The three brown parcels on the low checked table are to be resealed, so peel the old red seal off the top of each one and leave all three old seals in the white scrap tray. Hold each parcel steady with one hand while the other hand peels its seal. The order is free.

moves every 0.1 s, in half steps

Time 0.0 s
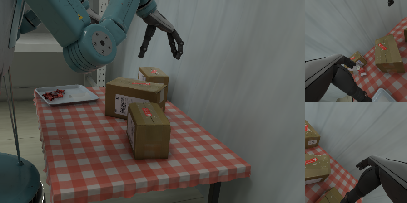C518 R507545505500600500593500537096t515488623i521606624m504606625e466533435 L448553574500600500407500463096t515512623i521394624m504394625e365543566

hold
Rt507504501i500503499m500501500
Rt537527501i501509496m500509499
Rt558557487i503525486m500522495
Rt551582467i505531479m500539482
Rt512589453i505530475m500536479
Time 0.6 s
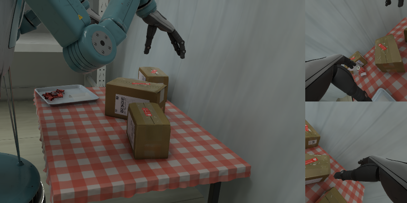C518 R507545505500600500593500537076t573537613i524627613m504629620e466533435 L448553574500600500407500463096t515512623i521394624m504394625e365543566

Rt487564462
Rt479534480i501506493m500510491
Rt488511494i500503496
Rt492505498
Rt494503499 Lm500502500
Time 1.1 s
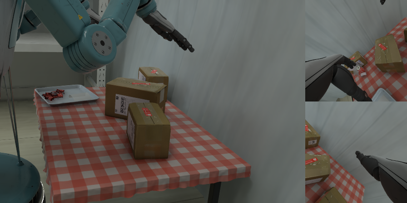C518 R507545505500600500593500537031t559601576i526640601m504653602e466533435 L448553574500600500407500463096t515512623i521394624m504394625e365543566

Li498500500m500519499
Li496500500m500544485
Rt500501499 Li495500500m501556462
Lm502542456
Li498500500m502519468
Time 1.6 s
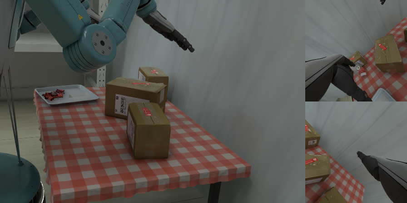C518 R507545505500600500593500537028t556604575i526640601m504653602e466533435 L448553574500600500407500463073t515512623i517395624m505452592e365543566

hold
Rt501500500 Lm500502493
Li499501500m500500495
R498504490500494500500 L505502491500506500500t500494501i499506501
R496512476500486500500t497501500 L516506477500514500500t500489501i500511501
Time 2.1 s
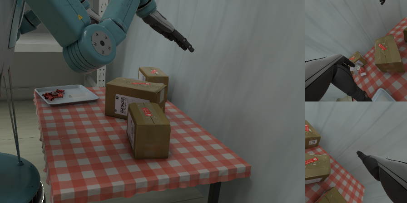C518 R507546504500600500592500538029t557603574i526641601m504653602e466533434 L449553574500600500406500465069t515511623i515397624m506456575e365543566

R494522454500476500500 L531512453499526502500t500488501i500514501
R492530431500466500500 L545516434499540502500t500487500i500513500
R489540413500456500500t501500500 L556518414499550502500t500488500i500513500
R488548402500452500500 L562520404500554503500t500487500i500512500
R486554395502452501500 L566520396502556501500t500487500i500513500
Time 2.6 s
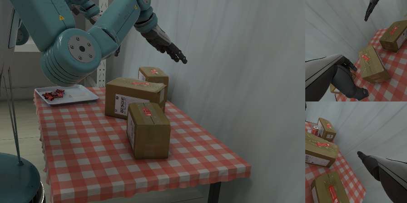C518 R505555485501600500574500567028t556604574i526641601m504653602e460533407 L461557555498600500400498501039t515492624i515418625m506456575e377544567

R486556395500452503500t501500500 L564520392499558502500t500488500i500512500
R485554396499454502500 L561520392499558502500t500490500i500505500
R485554396500456500500 L561520392499558502500t500492500i500505500
R484552398500460500500t497501500 L563520391500558500500t500498499i500506499m500500499e590478492
R486546402500462500500 L561522389500560500500t501485496i502520495m500500497e600462508
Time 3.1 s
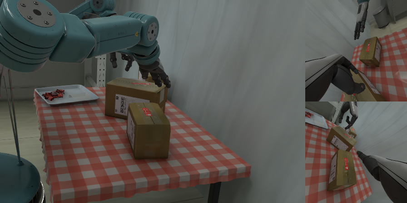C518 R500569457500600500541500591028t556604574i526641601m504653602e451516376 L478563526497600503415496552019t515477624i515430625m506456574e399541564

R487538416500466500500 L560522391499558502500t500498500i500501500m500501500e607450506
R491534433500472500500t501500500 L557520391499558502500t501490498i501507498m500500499e603452474
R493532452499478502500 L556516393500556500500t500505502i499491503m500500502
R495532472499482502500 L552512395500552500500t500504501
R497524487500488500500t501500500 L544510407500546500500i499493502e580442439
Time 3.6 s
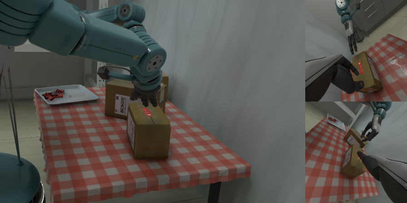C518 R498579441500600500517500599028t556604574i526641601m504653602e449507369 L493568498497600506452493588013t516473624i516434625m506457574e426529554

R498512496500494500500 L534510425500538500500e570438454
L527516449500528500500e551448461
Rt497501500 L518522466498522499500e534462466
L510520482498514499500e518478479
hold
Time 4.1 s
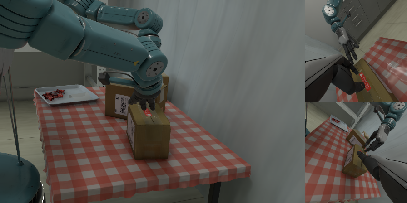C518 R498580440500600500514500599028t555604574i526641601m504653602e449508369 L499572485498600507476493597016t515475624i515431626m506456574e438516544

Rt501500500
hold
L500500500500500500500
R501506498t501500500
R501518496
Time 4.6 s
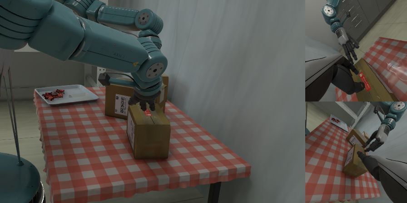C518 R498581440500600500514500599028t556604574i526641601m504653602e449508369 L499573485498600507477493597016t515475624i515431626m506456574e438516544

R501526496
R501528496t497501500
R503524497t496501500
R500522497t497501500
R498518499t502499500
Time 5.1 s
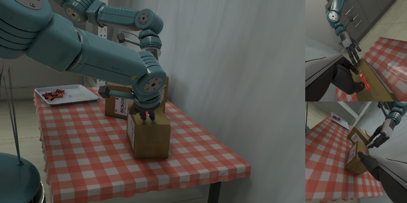C518 R498588439500600500515500599027t553605574i526641601m504653602e448512371 L499573485498600507477493597016t515475624i515431626m506456574e438516544

R498512499t503499500
R501508498
R500510497m501500500
hold
R498506499
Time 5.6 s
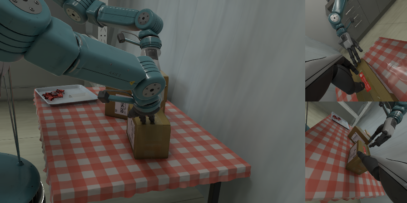C518 R498589439501600501515499599030t556604574i526641600m504655600e448513372 L499573485498600507477493597016t515475624i515431626m506456574e438516544

Ri501502496
Ri501503496m500498502
Ri501503495
R500506500i501503495m500497503 L501504508
Ri501502495m500496504 L500512521500502500500e502496520
R500508497i501502495 L499518526e504494524
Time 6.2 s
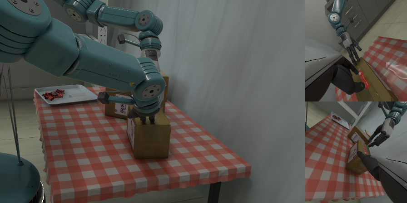C518 R498590439501600501515499599031t556604574i527644597m504655599e448514372 L499574487499600507477493597016t515475624i515431626m506456574e438516546

Ri500501496 L502520520e503496515
Ri499500500m500496504 L501518511e501498506
R498508499i499498504m500494507 L501518508e502498501
Rm500493508 L499520507e501498498
Ri500500501m500494508 L500524503e501498496
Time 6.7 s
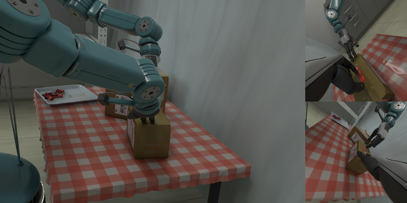C518 R498590439501600502515498599030t556604574i526643597m505655599e448514372 L499579490498600507477493597016t515475624i515431626m506456574e438515548

R498510496m500493509 L500526500e502500491
Rm500495507 L500524500e502500491
Rm500492509 L500516500e501500493
L500514503e501502496
R498510499 L499514504i499497500
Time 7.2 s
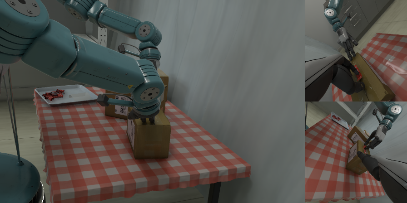C518 R498591439501600503515497599031t556604574i527644596m504656599e447514372 L500582490499600506477494597015t515475624i516434625m506456574e439515546

Rm500492509
R498512496 Li499495501
Rm500491510
Li499495501
L499508502497500500500t500496500i500496501
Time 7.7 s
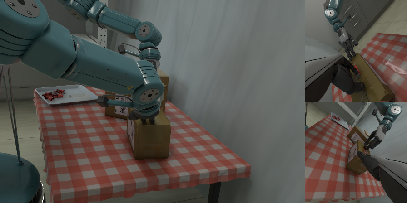C518 R498591439502600503515497599031t556604574i527644596m504656599e447515373 L500582490499600505477495597015t515475624i515433625m506456574e439515546

Rm500490511 L500502500486500498500e495506519
L501498496483500496500i500497501
Rm500489512 L501498493t500496500e501496508
L501498490e506490499
Rm499489512 Lt500497500e507490498
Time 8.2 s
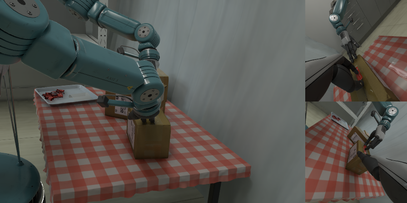C518 R498591439502600503515496599031t556604574i527644596m505656600e447514372 L500582488501600497477503597011t516470624i516430626m506456574e439515549

Rm499488512 Lt500501500i500502500
Lt500495498i500509498m500500499
Lt501486496i502517496m500500497
Rm500487512 Lt500498501i500504500m499500500
Rm500487513 Lt499502502i499500502m500500501
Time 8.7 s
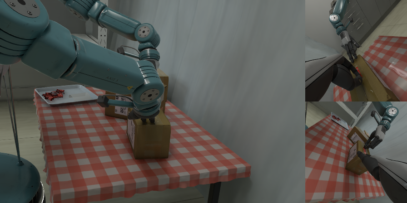C518 R498591440502600504515496599030t556604574i527644596m504655600e447515373 L500582488501600497477503597000t516461622i517442623m506456573e439515549

Lt499504502i499493502
Rm499487513 Lt499498500i499496500
Lt500496500
Rm499486513 Lt500496500
Rm500486514 Lt500496500
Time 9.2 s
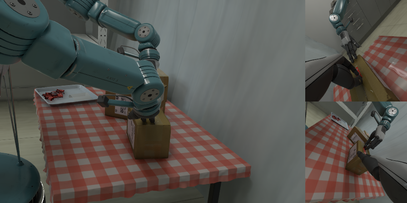C518 R498591440502600504514496599030t556604574i527644596m504654601e447515373 L500582488501600497478503597001t515462624i515435625m506456574e439515549

Lt500496500i500499500
hold
Lt500497500
Rm499486514 Lt501492497i501509498m500500499
Lt500498500i500503500m499500500
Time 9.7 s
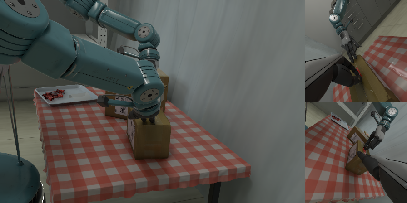C518 R499591440502600504515496599030t556604574i527644596m505654601e447515373 L500582488501600497478503597000t515457624i516436625m506456574e439515549

R497510495 Li500502501m499500500
Lt500501500i500499500
R498512493m500487512 Lt500495498i500505498m500500499
Lt501493498i501507498m501500497
Lt501493498i501507499
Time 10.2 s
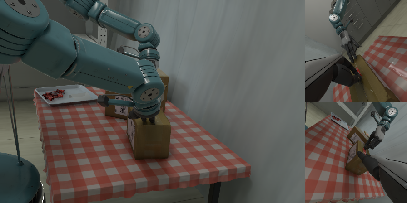C518 R499590440502600504514496599030t556604574i527644596m505653602e447514373 L500582488501600497477503597000t516454623i516441624m506456572e439515549

R497510495m499486512 L501496498t500496498i500504499
L501488498t500506500i500499500m500500501
L502478494502500501500t499517501i499492501m500500502e512480507
Rm500488512 L506474487507500504500t499521501i499489501e521468497
L507476482513500503500m500500502e523468482
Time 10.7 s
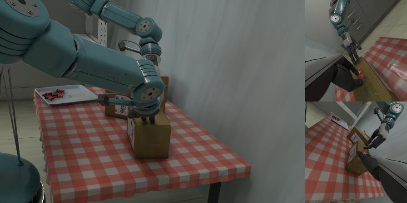C518 R498590440502600504515496599030t556604574i527644596m504653602e447514372 L500577486500600500477500597010t515470624i515434625m507456573e441511550

L507480480513500503500
R496512492 L506486484510500503500
L502494491
R498512493
Rm500487512
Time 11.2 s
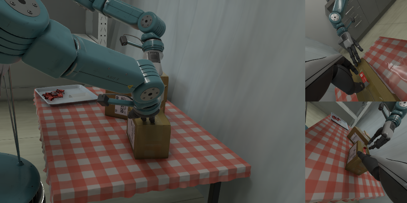C518 R499590440502600504515496599030t556604574i527644596m504653602e447514372 L501574484498600506478493597017t515476624i515431625m507456574e444507545

hold
hold
L499502507496500499500
L497502516490500497500
L495508522487500497500
L495514522487500497500
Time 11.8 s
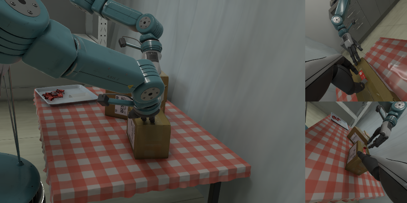C518 R499590440502600504515496599030t556604574i527644596m504653602e447514372 L500575487500600499477501597017t515476624i515431625m507456574e442509550

Rm499488512 L497522513
L501526506
L500528500
L500524500
L500516500
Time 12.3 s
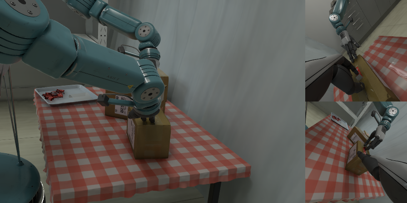C518 R499590440502600504514496599030t556604574i527644596m504653602e447514372 L500582488501600497478503597017t515476624i515431625m507456574e440513550

hold
Rm500488511
hold
Lt500498500i500502500
L503500500498500499500t500496500i500504500
hold
L503502500t500496500i500504500
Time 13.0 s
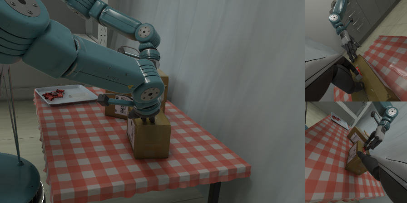C518 R499590440502600503515496599030t556604574i527644596m504653602e447514372 L500582488501600496478504597012t515473624i515434625m507456574e440513550

Lt500497500i500504500
Lt500497500i500504500
Rm499488512 Lt500497500i500504500
Lt500497500i500505500
Lt500497500
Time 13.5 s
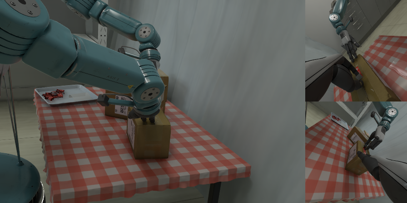C518 R499590440502600503515496599030t556604574i527644596m504654602e447514372 L500582488501600496478504597005t515468624i515439625m507456574e440513549

Lt500497500i500505500
Lt500497500i501505500
Lt500497500i501505500
Lt500497501i501506500
Lt500497501
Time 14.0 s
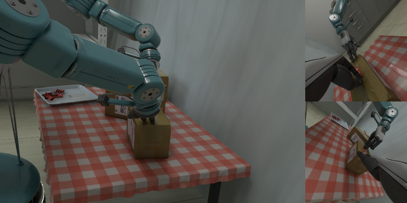C518 R499590440502600503514496599030t556604574i527644596m504654602e447514372 L500582488501600496478504597000t515464624i517446626m507456574e440513549

Lt500496500
Lt500494500
Lt501494498i501506498
Lt502485494i503516493m500500497
Lt503478490i505525488
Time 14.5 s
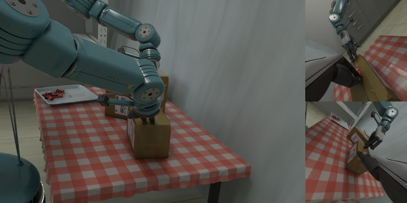C518 R498590440502600503514496599030t556604574i527644596m504654602e447514372 L500582488501600496478504597000t516460624i518449626m507456574e440513549

L500500500t502476489i504526487m500500497
L498496499m500500497
L501490498m500500497
Rm500487512 L502484494t504477489m500500497
L503478490m500500497
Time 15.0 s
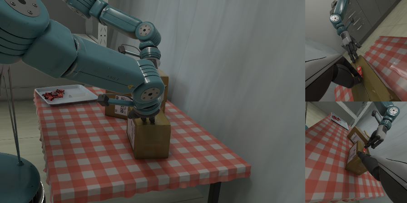C518 R499590440502600503514496599030t556604574i527644596m504653602e447514372 L500580488501600496478504597000t514459624i517450625m507456569e440513550

L504472485
L504466483t505477490m500500497
L504466483
L504472485499500502500m500500497
L503482490
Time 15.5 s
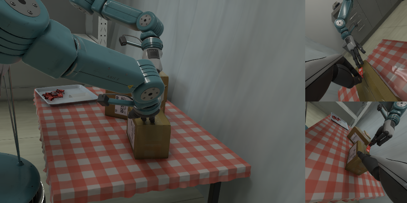C518 R499590440502600504515496599030t556604574i527644596m504653602e447514372 L501572483501600496478504597000t514459624i517451625m507456565e442509550

Rm499488512
L501500498m500499499
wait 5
L502502501
hold
hold
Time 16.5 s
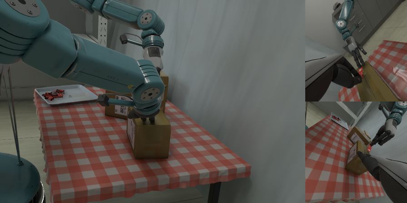C518 R499590440502600504514496599030t556604574i527644596m504653602e447514372 L502571483501600496478504597000t514459624i517451625m507455563e442509549

R497482500 L488502511e498498524
R498456509 L472502524500502500500t506477489
R497452516493496502500m500490509 L450504544
R493462528496492502500m501502498 L431508557500504500500
R481474554499490502500m501510490 L418512570500504500500
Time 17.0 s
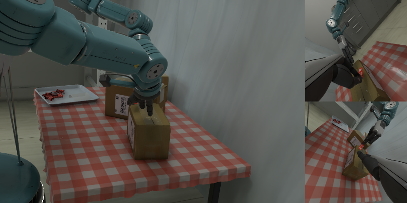C518 R497582443500600500512500599024t556604574i527644596m504642614e450511371 L492572491501600496479504598000t514459624i517451625m507455563e438511565

R471480585500488500500m501511489 L410512576500506500500e444508602
R463488607500488500500m500508492 L406516578500506503500e436502595
R459492617500488500500 L408518579500506503500e430502587
R457494620500486500500 L408520579500508503500e425500581
R457492620500486500500 L408522582499508502500e420496574
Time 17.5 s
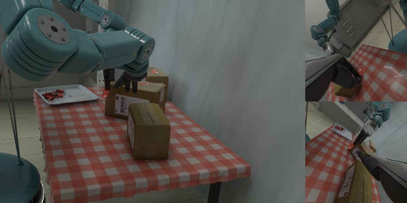C518 R488578471500600500500500600030t556604574i527644596m504653602e454524385 L467576512501600496484504599000t514459624i517451625m507455563e420512590

R457488620502488501500 L412524583500510500500
R458486619502488501500 L414526584502510501500
R459486614500486500500 L417528587500510503500
R463486607500486500500 L420528589499512502500
R468492588502488501500 L421526591500514500500
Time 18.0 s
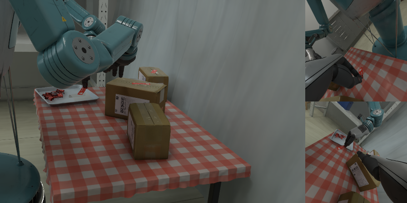C518 R477575502500600499488501599030t556604574i527644596m504653602e460535411 L444583536501600496493504600000t514459624i517451625m507455563e396509605

R473500569502490501500 L424524591502514501500
R482510550501490498500 L424524591502516501500e434468526
R489518532501492498500 L423524592502516501500e441466521
R496516515502494501500 L425526586500518500500
R499506504 L432528578500520500500
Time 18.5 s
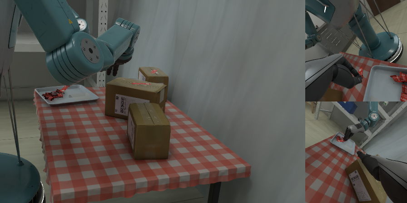C518 R472577514499600500479500598030t556604574i527644596m504653602e460537423 L422590562500600496510504599000t514459624i517451625m507455563e378501612

R500500500500500500500 L445528563500518500500
L456532547502516501500t507477490
L471534528502514501500
L486532514500512500500
L493520505500508500500
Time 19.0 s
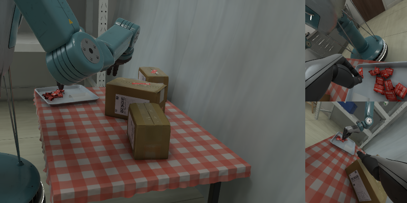C518 R472577514500600500480500598030t556604574i527644596m504653602e461537423 L413597571500600496522504598000t515459624i517451625m507455563e374501611

L499508502
hold
hold
L500512500
L500522500
L500528500502500501500
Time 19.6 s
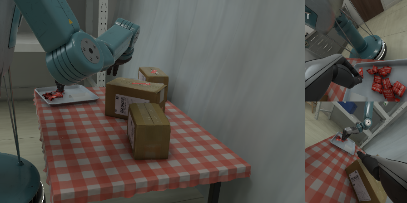C518 R472577514500600500480500598030t556604574i527644596m504653602e460537423 L413601571499600496523504597000t515459624i517451625m507455563e375504611

L502530501
L500530500
L499526502
L500514500
L502504501
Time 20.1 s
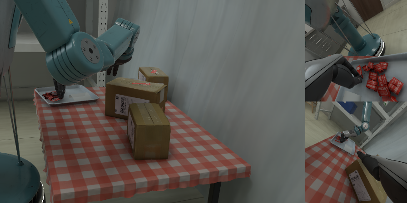C518 R472577514500600500480500598030t556604574i527644596m504653602e460537423 L413607571499600497523503597000t515459624i517451625m507455563e377508608

hold
L500500500
hold
hold
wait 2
L500498500
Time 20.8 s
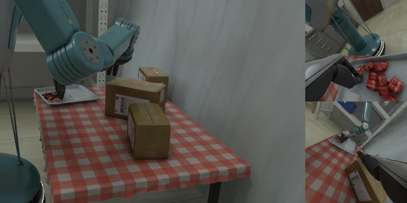C518 R472577514500600500480500598030t556604574i527644596m504653602e460537423 L413607571499600497523503597000t515459624i517451625m507455563e378508608

hold
hold
hold
Lt503488496i502513495
Lt499500500i500501500
Lt500501500i500499500
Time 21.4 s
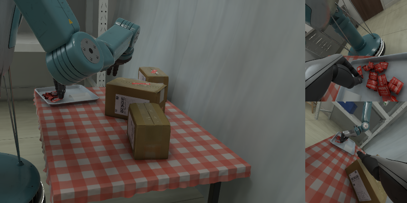C518 R472577514500600500480500598030t556604574i527644596m504653602e460537423 L413607571499600497523503597000t514461624i517451625m507455563e377508609

Lt501501500i500498501
Lt501501499i500497500
Lt501501499i500496500
Lt501508500i498483501m500501504
Lt501510500i498482499m500502507
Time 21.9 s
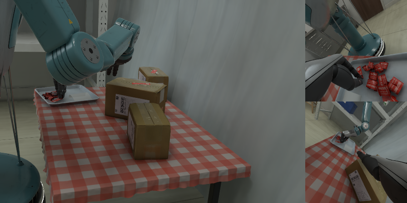C518 R472577514500600500480500598030t556604574i527644596m504653602e460537423 L413607571499600497523503597000t515465624i517447626m507456563e377508609

Lt501508500i498487498m500501509
Lt500501500i499497499
Lm500499504
Li500503501
Lm499500502
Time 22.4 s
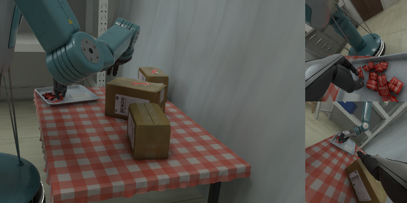C518 R472577514500600500480500598030t556604574i527644596m504653602e460537423 L413607571499600497523503597009t515470624i515436625m507457573e377508609

Lt500499500
L500496500
L500490500
L500480500e498482509
L500468500
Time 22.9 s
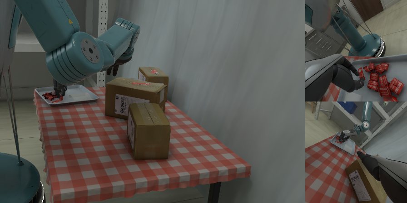C518 R472577514500600500480500598030t556604574i527644596m504653602e460537423 L413606571499600497523503597007t515469624i515437625m506457574e377506609

L500460500
L497456500
L500464500
hold
L500498500
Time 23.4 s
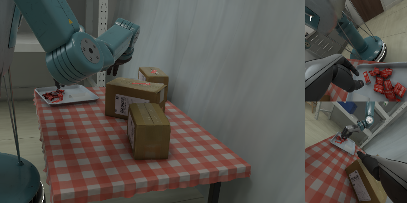C518 R472577514500600500480500598030t556604574i527644596m504653602e460536423 L413596571499600497523503597007t515469624i515437625m506457574e374500612

hold
hold
R501510498 L515492497500490500500t500506500i500494500
R501520498 L532482493500480500500
R501524498 L553468490500466500500i500494500
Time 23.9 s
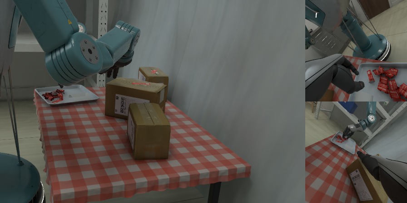C518 R472580514500600500480500598030t556604574i527644596m504653602e460537423 L417593570499600497513503599014t515474624i515433625m506457574e374500612

R500522500 L572458485497454500500
R500520500 L589448481497444500500t500501500
R500520500 L597444474498438499500
R501516498501500498500 L601444473498434499500e522486505
R500514497 L604448472498434499500
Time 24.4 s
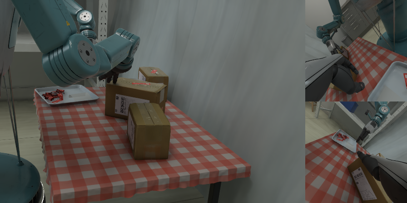C518 R473585514500600501480499598030t556604574i527644596m504654601e459538423 L443579564502600496459504591016t515475624i516431626m506457574e377497613

R501514496 L602456471498436499500
R500514497 L600462471498438499500
R500514497 L599468468498438499500e544530485
R500512497 L604472467498436499500e547548474
R500510497 L608478468498432499500
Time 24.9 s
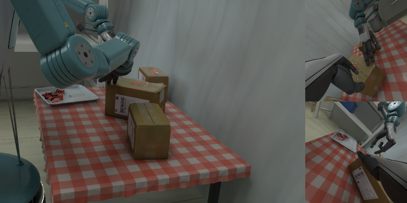C518 R473587513500600503480497598032t556604574i527644596m504657597e458538422 L470570556504600497416506554016t515475624i516431626m506457574e389502610

R500508497m500495506 L611480467498432499500
Rm500494507 L602484471500434500500
Rm500493508 L590488474501440498500
L573498478501446498500
Rm500492509 L558506483501450498500
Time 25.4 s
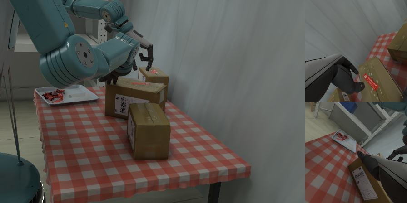C518 R473587514500600503480497598032t556604574i527644596m504657598e458538422 L495567548507600499400507503016t515475624i516431626m506457574e407516595

L537514490500458500500
L518520494500468500500
Rm501492509 L507516498502480501500
Rm501491510 L500508500
hold
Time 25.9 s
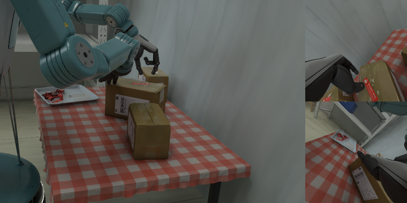C518 R473587514500600503480497598031t556604574i527644596m505656598e458538422 L499569547507600501402507483016t515475624i516431626m506457574e412522587

Rm500490511
L500502500
Rm500490511 L503510500
Rm500489512 L507520501501500498500
Rm500489512 L508524499
Rm500488513 L506526499e502502494
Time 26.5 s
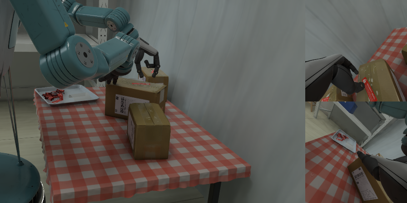C518 R473586514500600504480496598031t556604574i527644596m504655600e458538422 L500573547507600501402507483016t515475624i516431626m506457574e412523585

L502524501
Rm500488512 L502522501
L501520498
Rm500488512 L500518500
Rm500488512 L500514500
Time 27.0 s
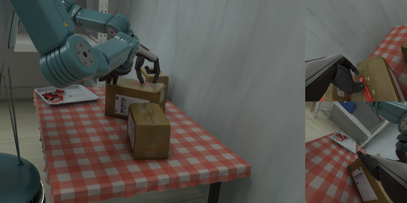C518 R473586514500600504480496598030t556604574i527644596m504654601e458538421 L500578547507600501402508483017t515475624i516431626m506457574e412524584

hold
hold
Rm501488512
Lt501501501
hold
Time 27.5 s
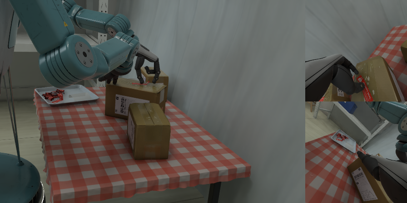C518 R473586514500600504480496598030t556604574i527644596m504654602e458538422 L500578547507600501402507483017t515475624i516431626m506457574e413524584

Rm501487512
hold
hold
hold
hold
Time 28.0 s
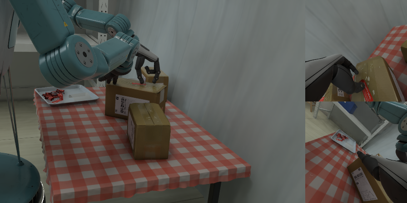C518 R473586514500600504480496598030t556604574i527644596m504653602e458538422 L500578547507600501402507483017t515476624i516431626m506457574e413524584

L494508501499498510500t501495500i500505500
Rm501488512 L491504498499498517500
L491502498498500512500t500496500i500505500
L491500498t500497501i500506500
L494500501t500497500i500505500
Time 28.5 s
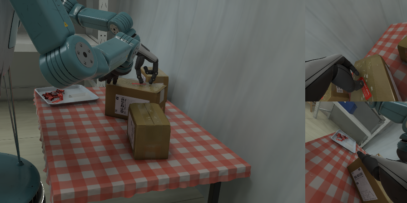C518 R473586514500600504480496598030t556604574i527644596m505653602e458538421 L498578547499600500402499482008t515469624i516436626m506457574e414523584

L497500500t500496500i500506500
Lt500495500i500506500
Li501506500
Lt500496500i501506500
Lt500495500i501506500
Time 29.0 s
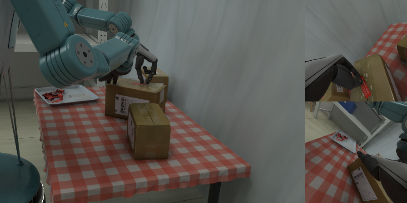C518 R473586514500600504480496598030t556604574i527644596m505654602e458538421 L498578547499600500402499482000t515464625i516445626m506457574e414523584

Lt500495500
Lt500495500
Lt500495498i501507498
Lt501485494i502516494m501500497
Lt503477489i505525488
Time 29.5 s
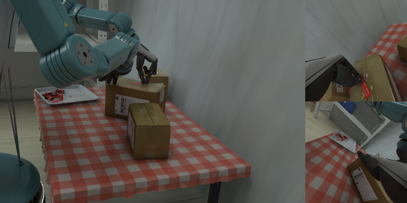C518 R473586514500600504480496598030t556604574i527644596m505653602e458538421 L498578547499600500402499482000t515460624i517449626m506457574e414523584

Rm500487512 Lt503476489i505526487m500500497
Lm500500497
Lm500500497
Rm499488511 Lm500500497
L497498500m500500497
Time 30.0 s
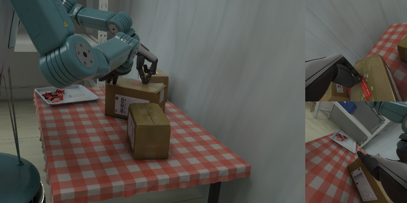C518 R473586514500600505480496598030t556604574i527644596m505653602e458538421 L498578547500600500402500482000t516458624i517449625m506457569e414523584

L494492501
L491484498m500500497
Rm499488512 L490476497
L487470497
L483466499m500499498
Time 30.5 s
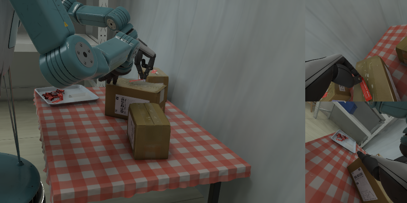C518 R473586514500600504480496598030t556604574i527644596m504653602e458538421 L495573546499600500402499482000t515458624i517450625m506457565e413522586

Rm500488512 L483466499500500503500
L486472498e501486514
L493484499
hold
hold
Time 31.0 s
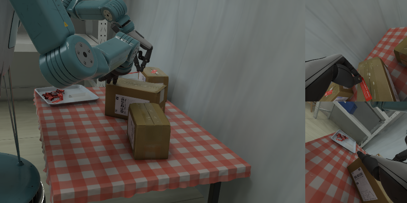C518 R473586514500600504480496598030t556604574i527644596m504653602e458538421 L492567546498600500402498482000t515458624i517450625m506456563e412520589

L500500500
hold
L495500503500496500500
L483500514500490500500
R500500497 L464502527500482500500
R499472502 L446502543498474499500
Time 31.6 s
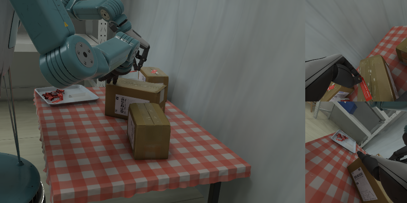C518 R473586514500600504480496598029t556604574i527644596m504652603e458538422 L488566549498600500403499475000t515458624i517450625m506456563e409520591

R499454510492504501500m500489510 L428506555500464500500
R504458517497508500500m500491507 L415512564500458500500
R510472535500514500500m500505495 L408518569500456500500e423498532
R518490559503518500500m500509492 L407526568500454500500e423492530
R527502583504522501500m500510491 L408534566502454501500
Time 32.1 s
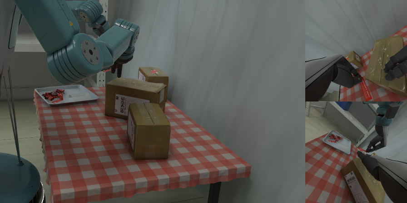C518 R475578522500600503489497599026t556604574i527644596m504646609e460538429 L466570566500600499419499441000t515458624i517450625m506456563e389521599

R536510598507524501500m500507493 L409540565502456501500
R538512607508524499500 L411546563500458500500
R540508611507524498500 L413550563500458500500
R538504607507524498500e509464596 L412550562500458500500e441480511
R533500601507524498500e523450585 L410548561502458501500e449476512
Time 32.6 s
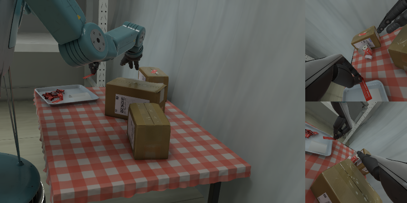C518 R484580550500600508511492599030t556604574i527644596m504653602e460533454 L442582583500600499449499414000t515458624i517450625m506456563e370517603

R531500588507522498500e522446576 L412546559502458501500
R525504573507520498500e512450567 L417542556500458500500
R518512554507518498500e502460554 L427538546500462500500
R513522534505516497500e494472539 L441536537500468500500
R507522519504512498500e492486525 L458534525502472501500t505478489m500499499
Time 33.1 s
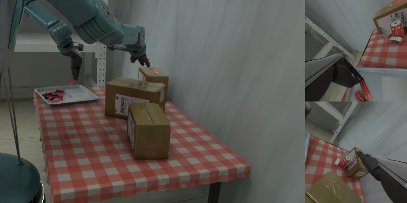C518 R490582567504599512528487595030t556604574i527644596m504653602e462521471 L421593596501600499482499402000t515458624i517450625m506456563e360512604

R504512508e495494509 L476534514500478503500
R502504501501502498500e499500502 L489528507499484502500
Re500500497 L496514502
L500504500
hold
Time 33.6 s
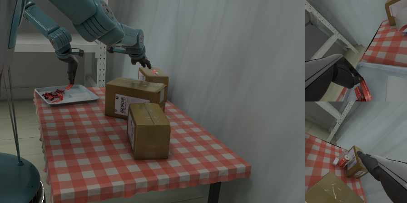C518 R491583568505599513531486594030t556604574i527644596m504653602e462520473 L418599598500600499494499400000t516458623i517450625m506455562e359515602

hold
hold
L500510500
L500522500
L500530500
L500530500503500500500
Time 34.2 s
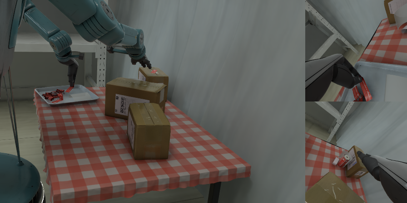C518 R491583568505599513531486594030t556604574i527644596m504653602e462520473 L418603598500600499494499400000t516458623i517450625m506455562e360517601

L500528500
L500524500
L500514500
hold
hold
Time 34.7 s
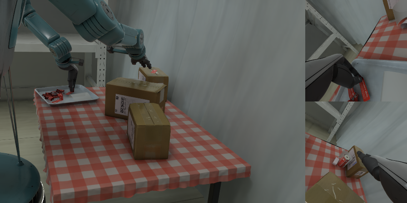C518 R491583568505599513531486594030t556604574i527644596m504653602e462520473 L418607598500600500494500400000t516458623i517450625m506455562e361520599

hold
Lt502487495i502514494
Lt500499500i500501500
Lt500501500i500499500
Lt500501500i500499500
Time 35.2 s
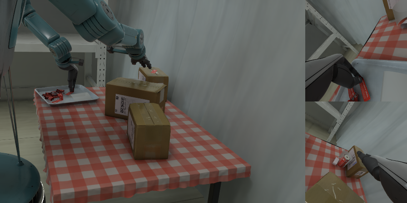C518 R491584568505599513531486594030t556604574i527644596m504653602e462520473 L418607598500600500494500400000t515460624i517448626m506455562e361520599

Lt500502500i500498500
Lt501501499i500496500
Lt501508500i499485501m500501504
Lt501510500i498480500m500502507
Li498487499m500502507
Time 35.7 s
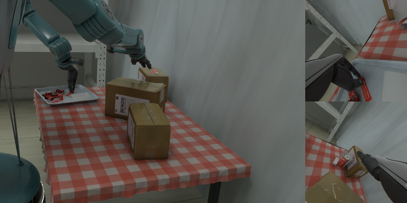C518 R491584568505599513531486594030t556604574i527644596m504653602e462520473 L418607598500600500494500400005t516468624i516439626m506456566e361520599

Lt499502501i499497499m500500504
L500498500i500503500m500499504
L500492500
L500480500i500502500m500500502
L500468500m500500502
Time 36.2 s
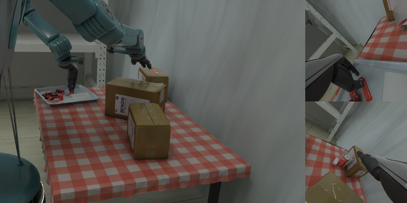C518 R491584568505599513531486594030t556604574i527644596m504653602e462520473 L418606598500600500494500400009t515470625i515436626m506456572e360519600

L500460500
L500458500m500500502
L500464500
L500482500
hold
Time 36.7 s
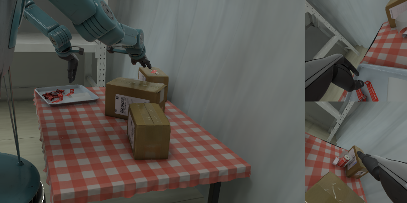C518 R491583568505599513531486594030t556604574i527644596m504653602e462520473 L418596598500600500494500400008t515470625i515437626m506456574e359514602

L500500500
hold
R500504500 L507498501t500504500i500496500
R501512498 L525492505t500506500i500494500
R503520497 L549484507499502502500
R503524497e498490512 L575476510e545514499
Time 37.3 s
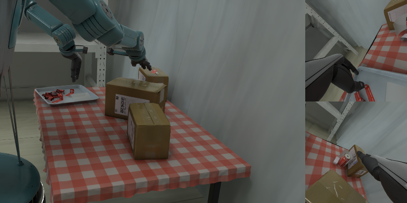C518 R491585568505599513531486594030t556604574i527644596m504653602e461520474 L421595599500600500494500400014t515474625i515433626m506456574e362516602

R501522498e497488513 L596470513498502499500e561518496
R503520500500502500500e494490513 L611466514498504499500e572522492
R498518499e494494513 L618464515497504500500e581522487
R500516500e493494512 L621464515497504500500e589518484
R501514498e491492514 L621464515e595512480
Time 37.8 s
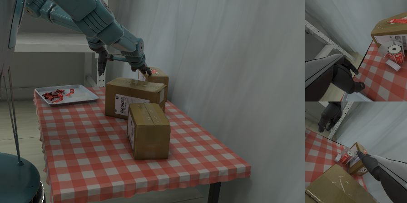C518 R491591568505599514532486594030t556604574i527644596m504654601e459517477 L452586603500600498491498400017t515476625i515431626m506456574e382521600

R501514498e490492515 L621466515498504499500e597504477
R500514497e490490515 L621468515498504499500e600496474
R498512496m500497504 L621466515498504499500e604486469
R498510496 L618464515497506500500
R497508497m500495506 L611466514497506500500
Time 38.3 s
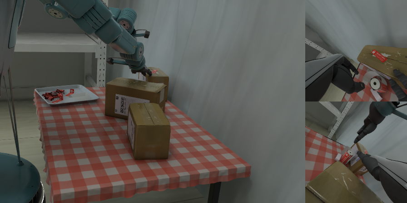C518 R491593568506599515531484593032t556604574i527644596m505658597e458516480 L485576607499600495487495401017t515476625i515431626m506456574e409519592

Rm500493508 L596470513498504499500
Rm500492509 L579476511498504499500
L559488510498504499500
L542504509498506499500
Rm500493509 L526512506
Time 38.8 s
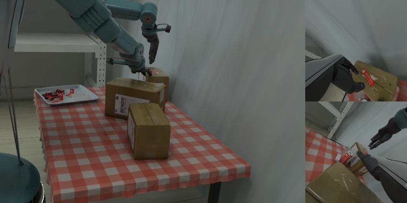C518 R491593569506599516532483593031t556604574i527644596m504656598e457516480 L504571609498600493483493402017t515476625i515431626m506456574e428511582

Rm500492509
Rm500491510 L504502501
Rm501490511
Rm501490511 L500502500
Rm501489511
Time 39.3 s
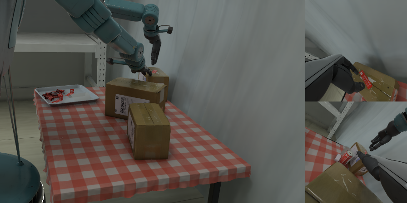C518 R491593569506598516532483593031t556604574i527644596m504656599e457516480 L506572609499600493482493402017t515476625i515431626m506456574e429510580

Rm501489512 L500502500
L502510488
Rm501489512 L502518473500498500500
Rm501488512 L502522473
L503522481500498500500
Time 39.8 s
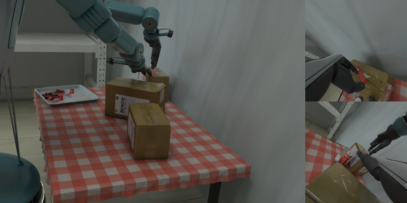C518 R491592569506598517532482593030t556604574i527644596m504654601e457516480 L506576605499600493483493402017t515476625i515431626m506456574e430512578

L501524493
Rm501488512 L500524497
L500524500
L500524500
L500518500
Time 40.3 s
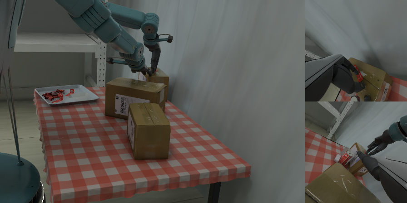C518 R491592569506598517532482593030t556604574i527644596m504654601e457516480 L506580605499600494484494402016t515476625i515433625m506456574e431512575

hold
Rm501488512 Li500497501
hold
Rm501487512 Li500496501
Rm501487513 Li500495501
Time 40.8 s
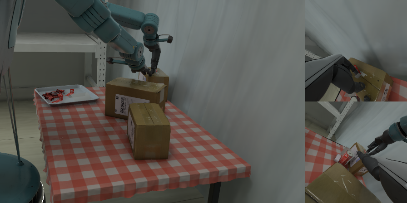C518 R491592569506598516532483593030t556604574i527644596m504654601e457515481 L506580605499600494484494401016t515476625i515433625m506456574e432512575

Lt501496500i500498501
L500510500506500499500t501493500i500502501
L500502503517500498500i500503501
L501500506514500499500t500494499i500503500
L501500508506500499500t499494499i500505500
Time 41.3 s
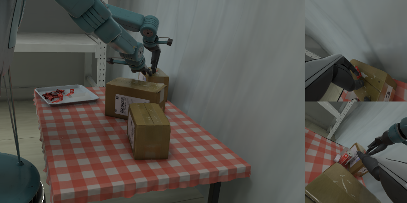C518 R492592569506598517531482593030t556604574i527644596m504654602e457516480 L506580606500600503484503401007t516468624i515437625m506456574e431514574

Rm501487512 L501500508i500505500
Lt500496500
Lt500497500i500505500
L502502501t500497500i501505500
Lt500496500i501506500
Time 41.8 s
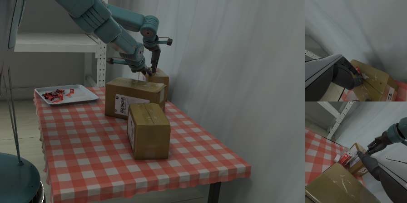C518 R492592569506598517531482593030t556604574i527644596m504653602e457516480 L506580607500600503484503401000t515463624i516443626m506456574e431513574

Li501506500
Lt500496500
Lt500496500i500501499
Lt501494498i501508497m500500499
Lt502485494i503518493m500500497
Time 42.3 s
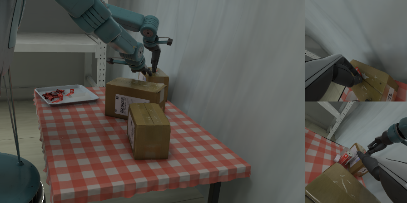C518 R492592569506598517531482593030t556604574i527644596m504653602e457516480 L506580607500600503484503401000t515459624i516448625m506456574e431513574

Lt503478489i505526487
Rm502488512 Lt503477489i505526487m500500497
Lt503477489i505526487m500500497
Lm500500497
Rm501488512 Lm500500497
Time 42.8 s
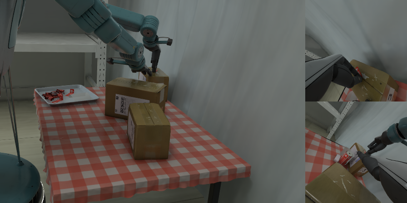C518 R492592569506598517532482593030t556604574i527644596m505653602e457516480 L506580607500600503484503401000t515458624i517449625m506456569e431513574

L502496501m500500497
L502492504
Rm501488511 L502484507m500500497
L501480511
L503472515m500500497
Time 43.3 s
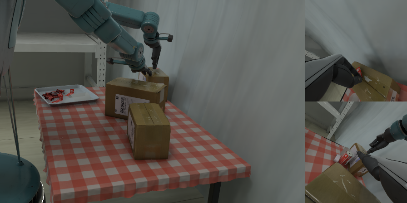C518 R492592569506598517532482593030t556604574i527644596m505653602e457516480 L506577608501600503484503401000t515458624i517450625m507456565e431512576

L503468518
L503468518
L504470517e500482518
L503482513
hold
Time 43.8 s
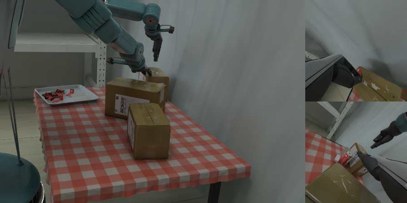C518 R492592569506598517532482593030t556604574i527644596m505653602e457516480 L507569612500600503484503401000t515458624i517450625m507456563e430509580

Rm501489512
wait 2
Rm500488512
Rm500487513
Rm500486513
L502504501
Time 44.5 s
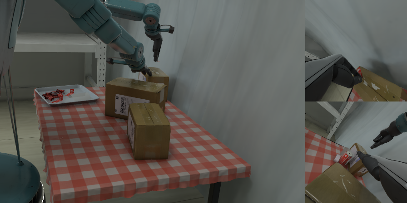C518 R492592569506598517531481593030t556604574i527644596m504653603e457516480 L507569612501600503484503401000t515458624i517450625m507456563e430509580

Rm501487512
Rm501489510
hold
R498500490m501489510 L496500499500502500500
R499476492e540496471 L483500499500508500500
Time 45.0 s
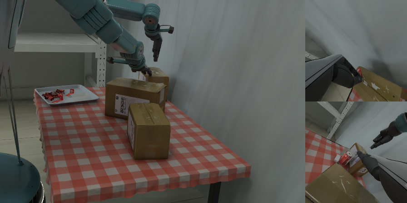C518 R492591569506598516531483593029t556604574i527644596m505651604e458516479 L507569612501600503482503402000t515458624i517450625m507456563e430509581

R499456492e556488461 L464502499500516500500
R502454488493502505500m500494505e549486466 L437504497500528500500
R512456486495504503500m500504496 L413506495500540500500
R534456471495508503500m499510491 L395512495499546502500
R554454454495512503500m499510491 L386516493499550502500
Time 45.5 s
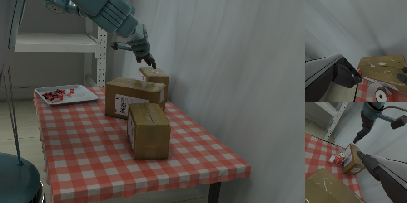C518 R497579563504599511536488592028t556604574i527644596m505650606e471514469 L486571611502600504452504412000t515458624i517450625m507456563e404515598

R562450448495514503500 L381524492499552502500e358472564
R558450452496512502500 L381530492499552502500e367454553
R545460465496508502500 L384536492499552502500
R529474475 L387540492497552500500
R515488489 L387544492497550500500
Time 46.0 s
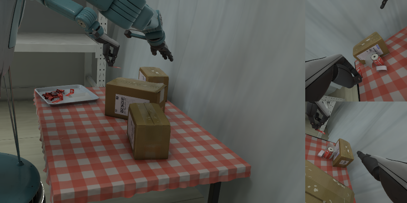C518 R509569553503600508543492590030t556604574i527644596m504653602e480509459 L455579609503600502417504445000t515458624i517450625m507456563e371504610

R505498497500502500500 L387544492499548502500
L387542492500546500500
L390538494500544500500
L398534491497540500500
L410530492497536500500
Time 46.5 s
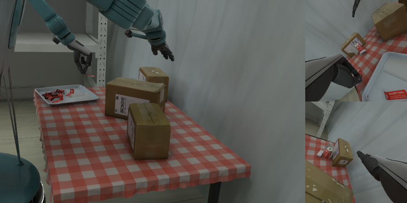C518 R509569553503600508544492589030t556604574i527644596m504653602e481509458 L426589606504600501402504482000t515458624i517450625m507456563e354489612

L427528494500532500500
L444528495500528500500
L461530496499524502500
L477534496499520502500
L486528501502512501500
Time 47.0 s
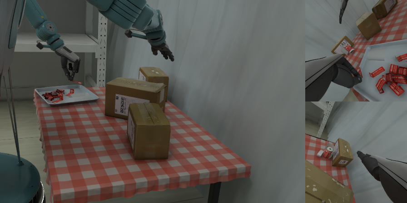C518 R509569553503600508544492589030t556604574i527644596m504653602e481509459 L415598605503600499400503505000t515458624i517450625m507456563e348491609

L490514502
hold
hold
hold
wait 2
L501498498
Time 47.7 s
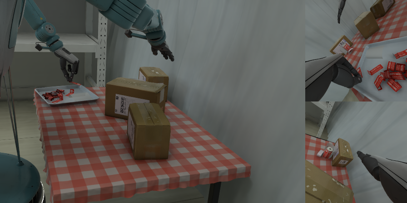C518 R509569553503600508544492589030t556604574i527644596m504653602e481509459 L414598605503600500400503505000t515458624i517450625m507456563e347493608

hold
hold
hold
L499512502500502500500
L499524502
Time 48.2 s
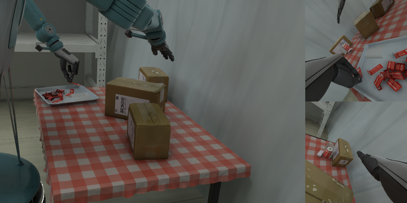C518 R509569553503600508544492589030t556604574i527644596m504653602e481509459 L414600605503600500400503506000t515458624i517450625m507456563e347494608

L498532499
L500532500
L499530502498500499500
L499526502
L497518500
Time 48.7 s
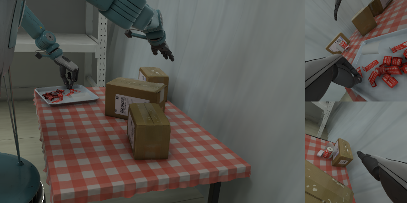C518 R509569553503600508544492589030t556604574i527644596m504653602e481509459 L414608605504600499400504506000t515458624i517450625m507456563e344505602

hold
hold
hold
Lt502487495i502514494
Lt500499500i500501500
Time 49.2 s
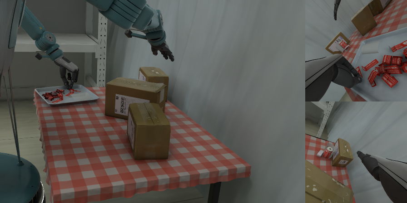C518 R509569553503600508544492589030t556604574i527644596m504653602e481509459 L414608605504600499400504506000t515459624i517449625m507456563e344505601

Lt500501500i500499500
Lt500501500i500499500
Lt500502500i500498500
Lt500501499i499496500
Lt501507499i498485500m500501504
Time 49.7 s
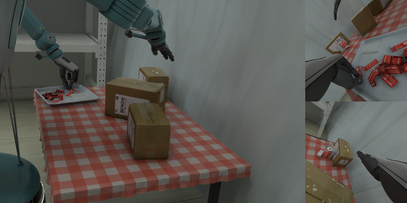C518 R509569553503600508544492589030t556604574i527644596m504653602e481509459 L414608605504600499400504506000t514463624i517449625m507456563e344505601

Lt501510500i498480500m500500506
Lt501508500i499487498m500500508
Lt500502500i500497499m500500506
L500496500t500499500i500503500m500500505
L500490500m500500502
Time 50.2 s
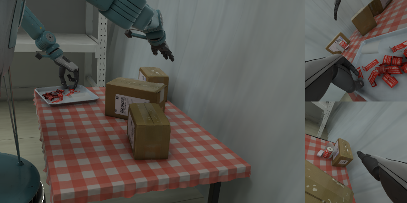C518 R509569553503600508544492589030t556604574i527644596m504653602e481509459 L414607605504600499400504506008t515470624i515436625m507457573e344505602

L500482500m500500502
L500470500
L500460500
L500456500
L501462498
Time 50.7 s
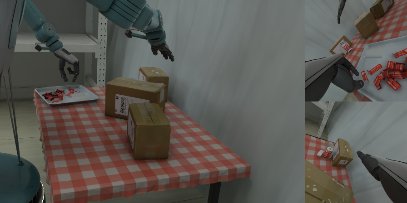C518 R509569553503600508544492589030t556604574i527644596m504653602e481509459 L414598605504600499400504506008t515470624i515437625m507457574e345495607

L501480498
hold
hold
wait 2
L497488510t500506500i500494500
L490472521t500512500i500488500
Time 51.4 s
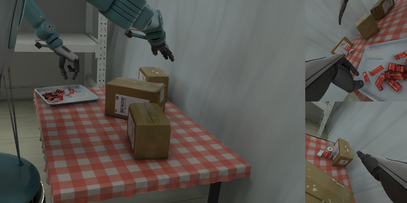C518 R509569553503600508544492589030t556604574i527644596m504653602e481509459 L414596605504600499400504506008t515470624i515437625m507457574e345492608

L488458529t500515500i500485500
L486450535
L485444540e468472489
L483436546e455480478
L483434548e453492471
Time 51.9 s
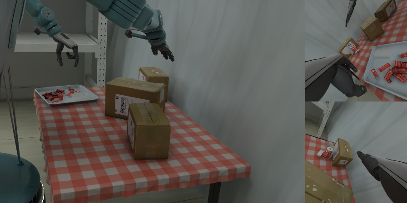C518 R509569553503600508544492589030t556604574i527644596m504653602e481509459 L410582615504600499400504506031t515485624i515421625m507457574e336484605

L485448540e461504472
L491468526e477510481
L495486512
hold
hold
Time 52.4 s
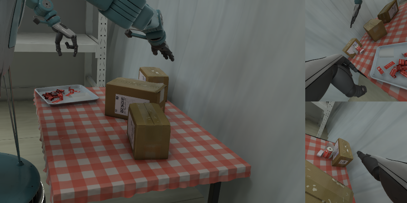C518 R509569553503600508544492589030t556604574i527644596m504653602e481509459 L407574621504600499400504506031t515485624i515421625m507457574e330485600

L502502501
hold
L500500500
hold
hold
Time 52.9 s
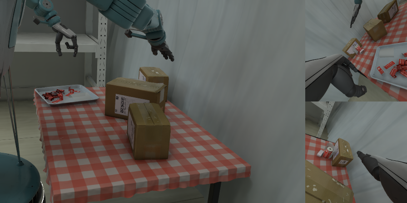C518 R509569553503600508544492589030t556604574i527644596m504653602e481509459 L407574621504600499400504506031t515485624i515421625m507457574e330485600

hold
hold
hold
hold
hold
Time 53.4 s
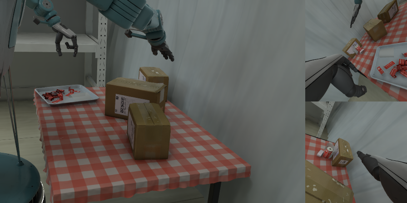C518 R509569553503600508544492589030t556604574i527644596m504653602e481509459 L407574621504600499400504506031t515485624i515421625m507457574e330485600

done
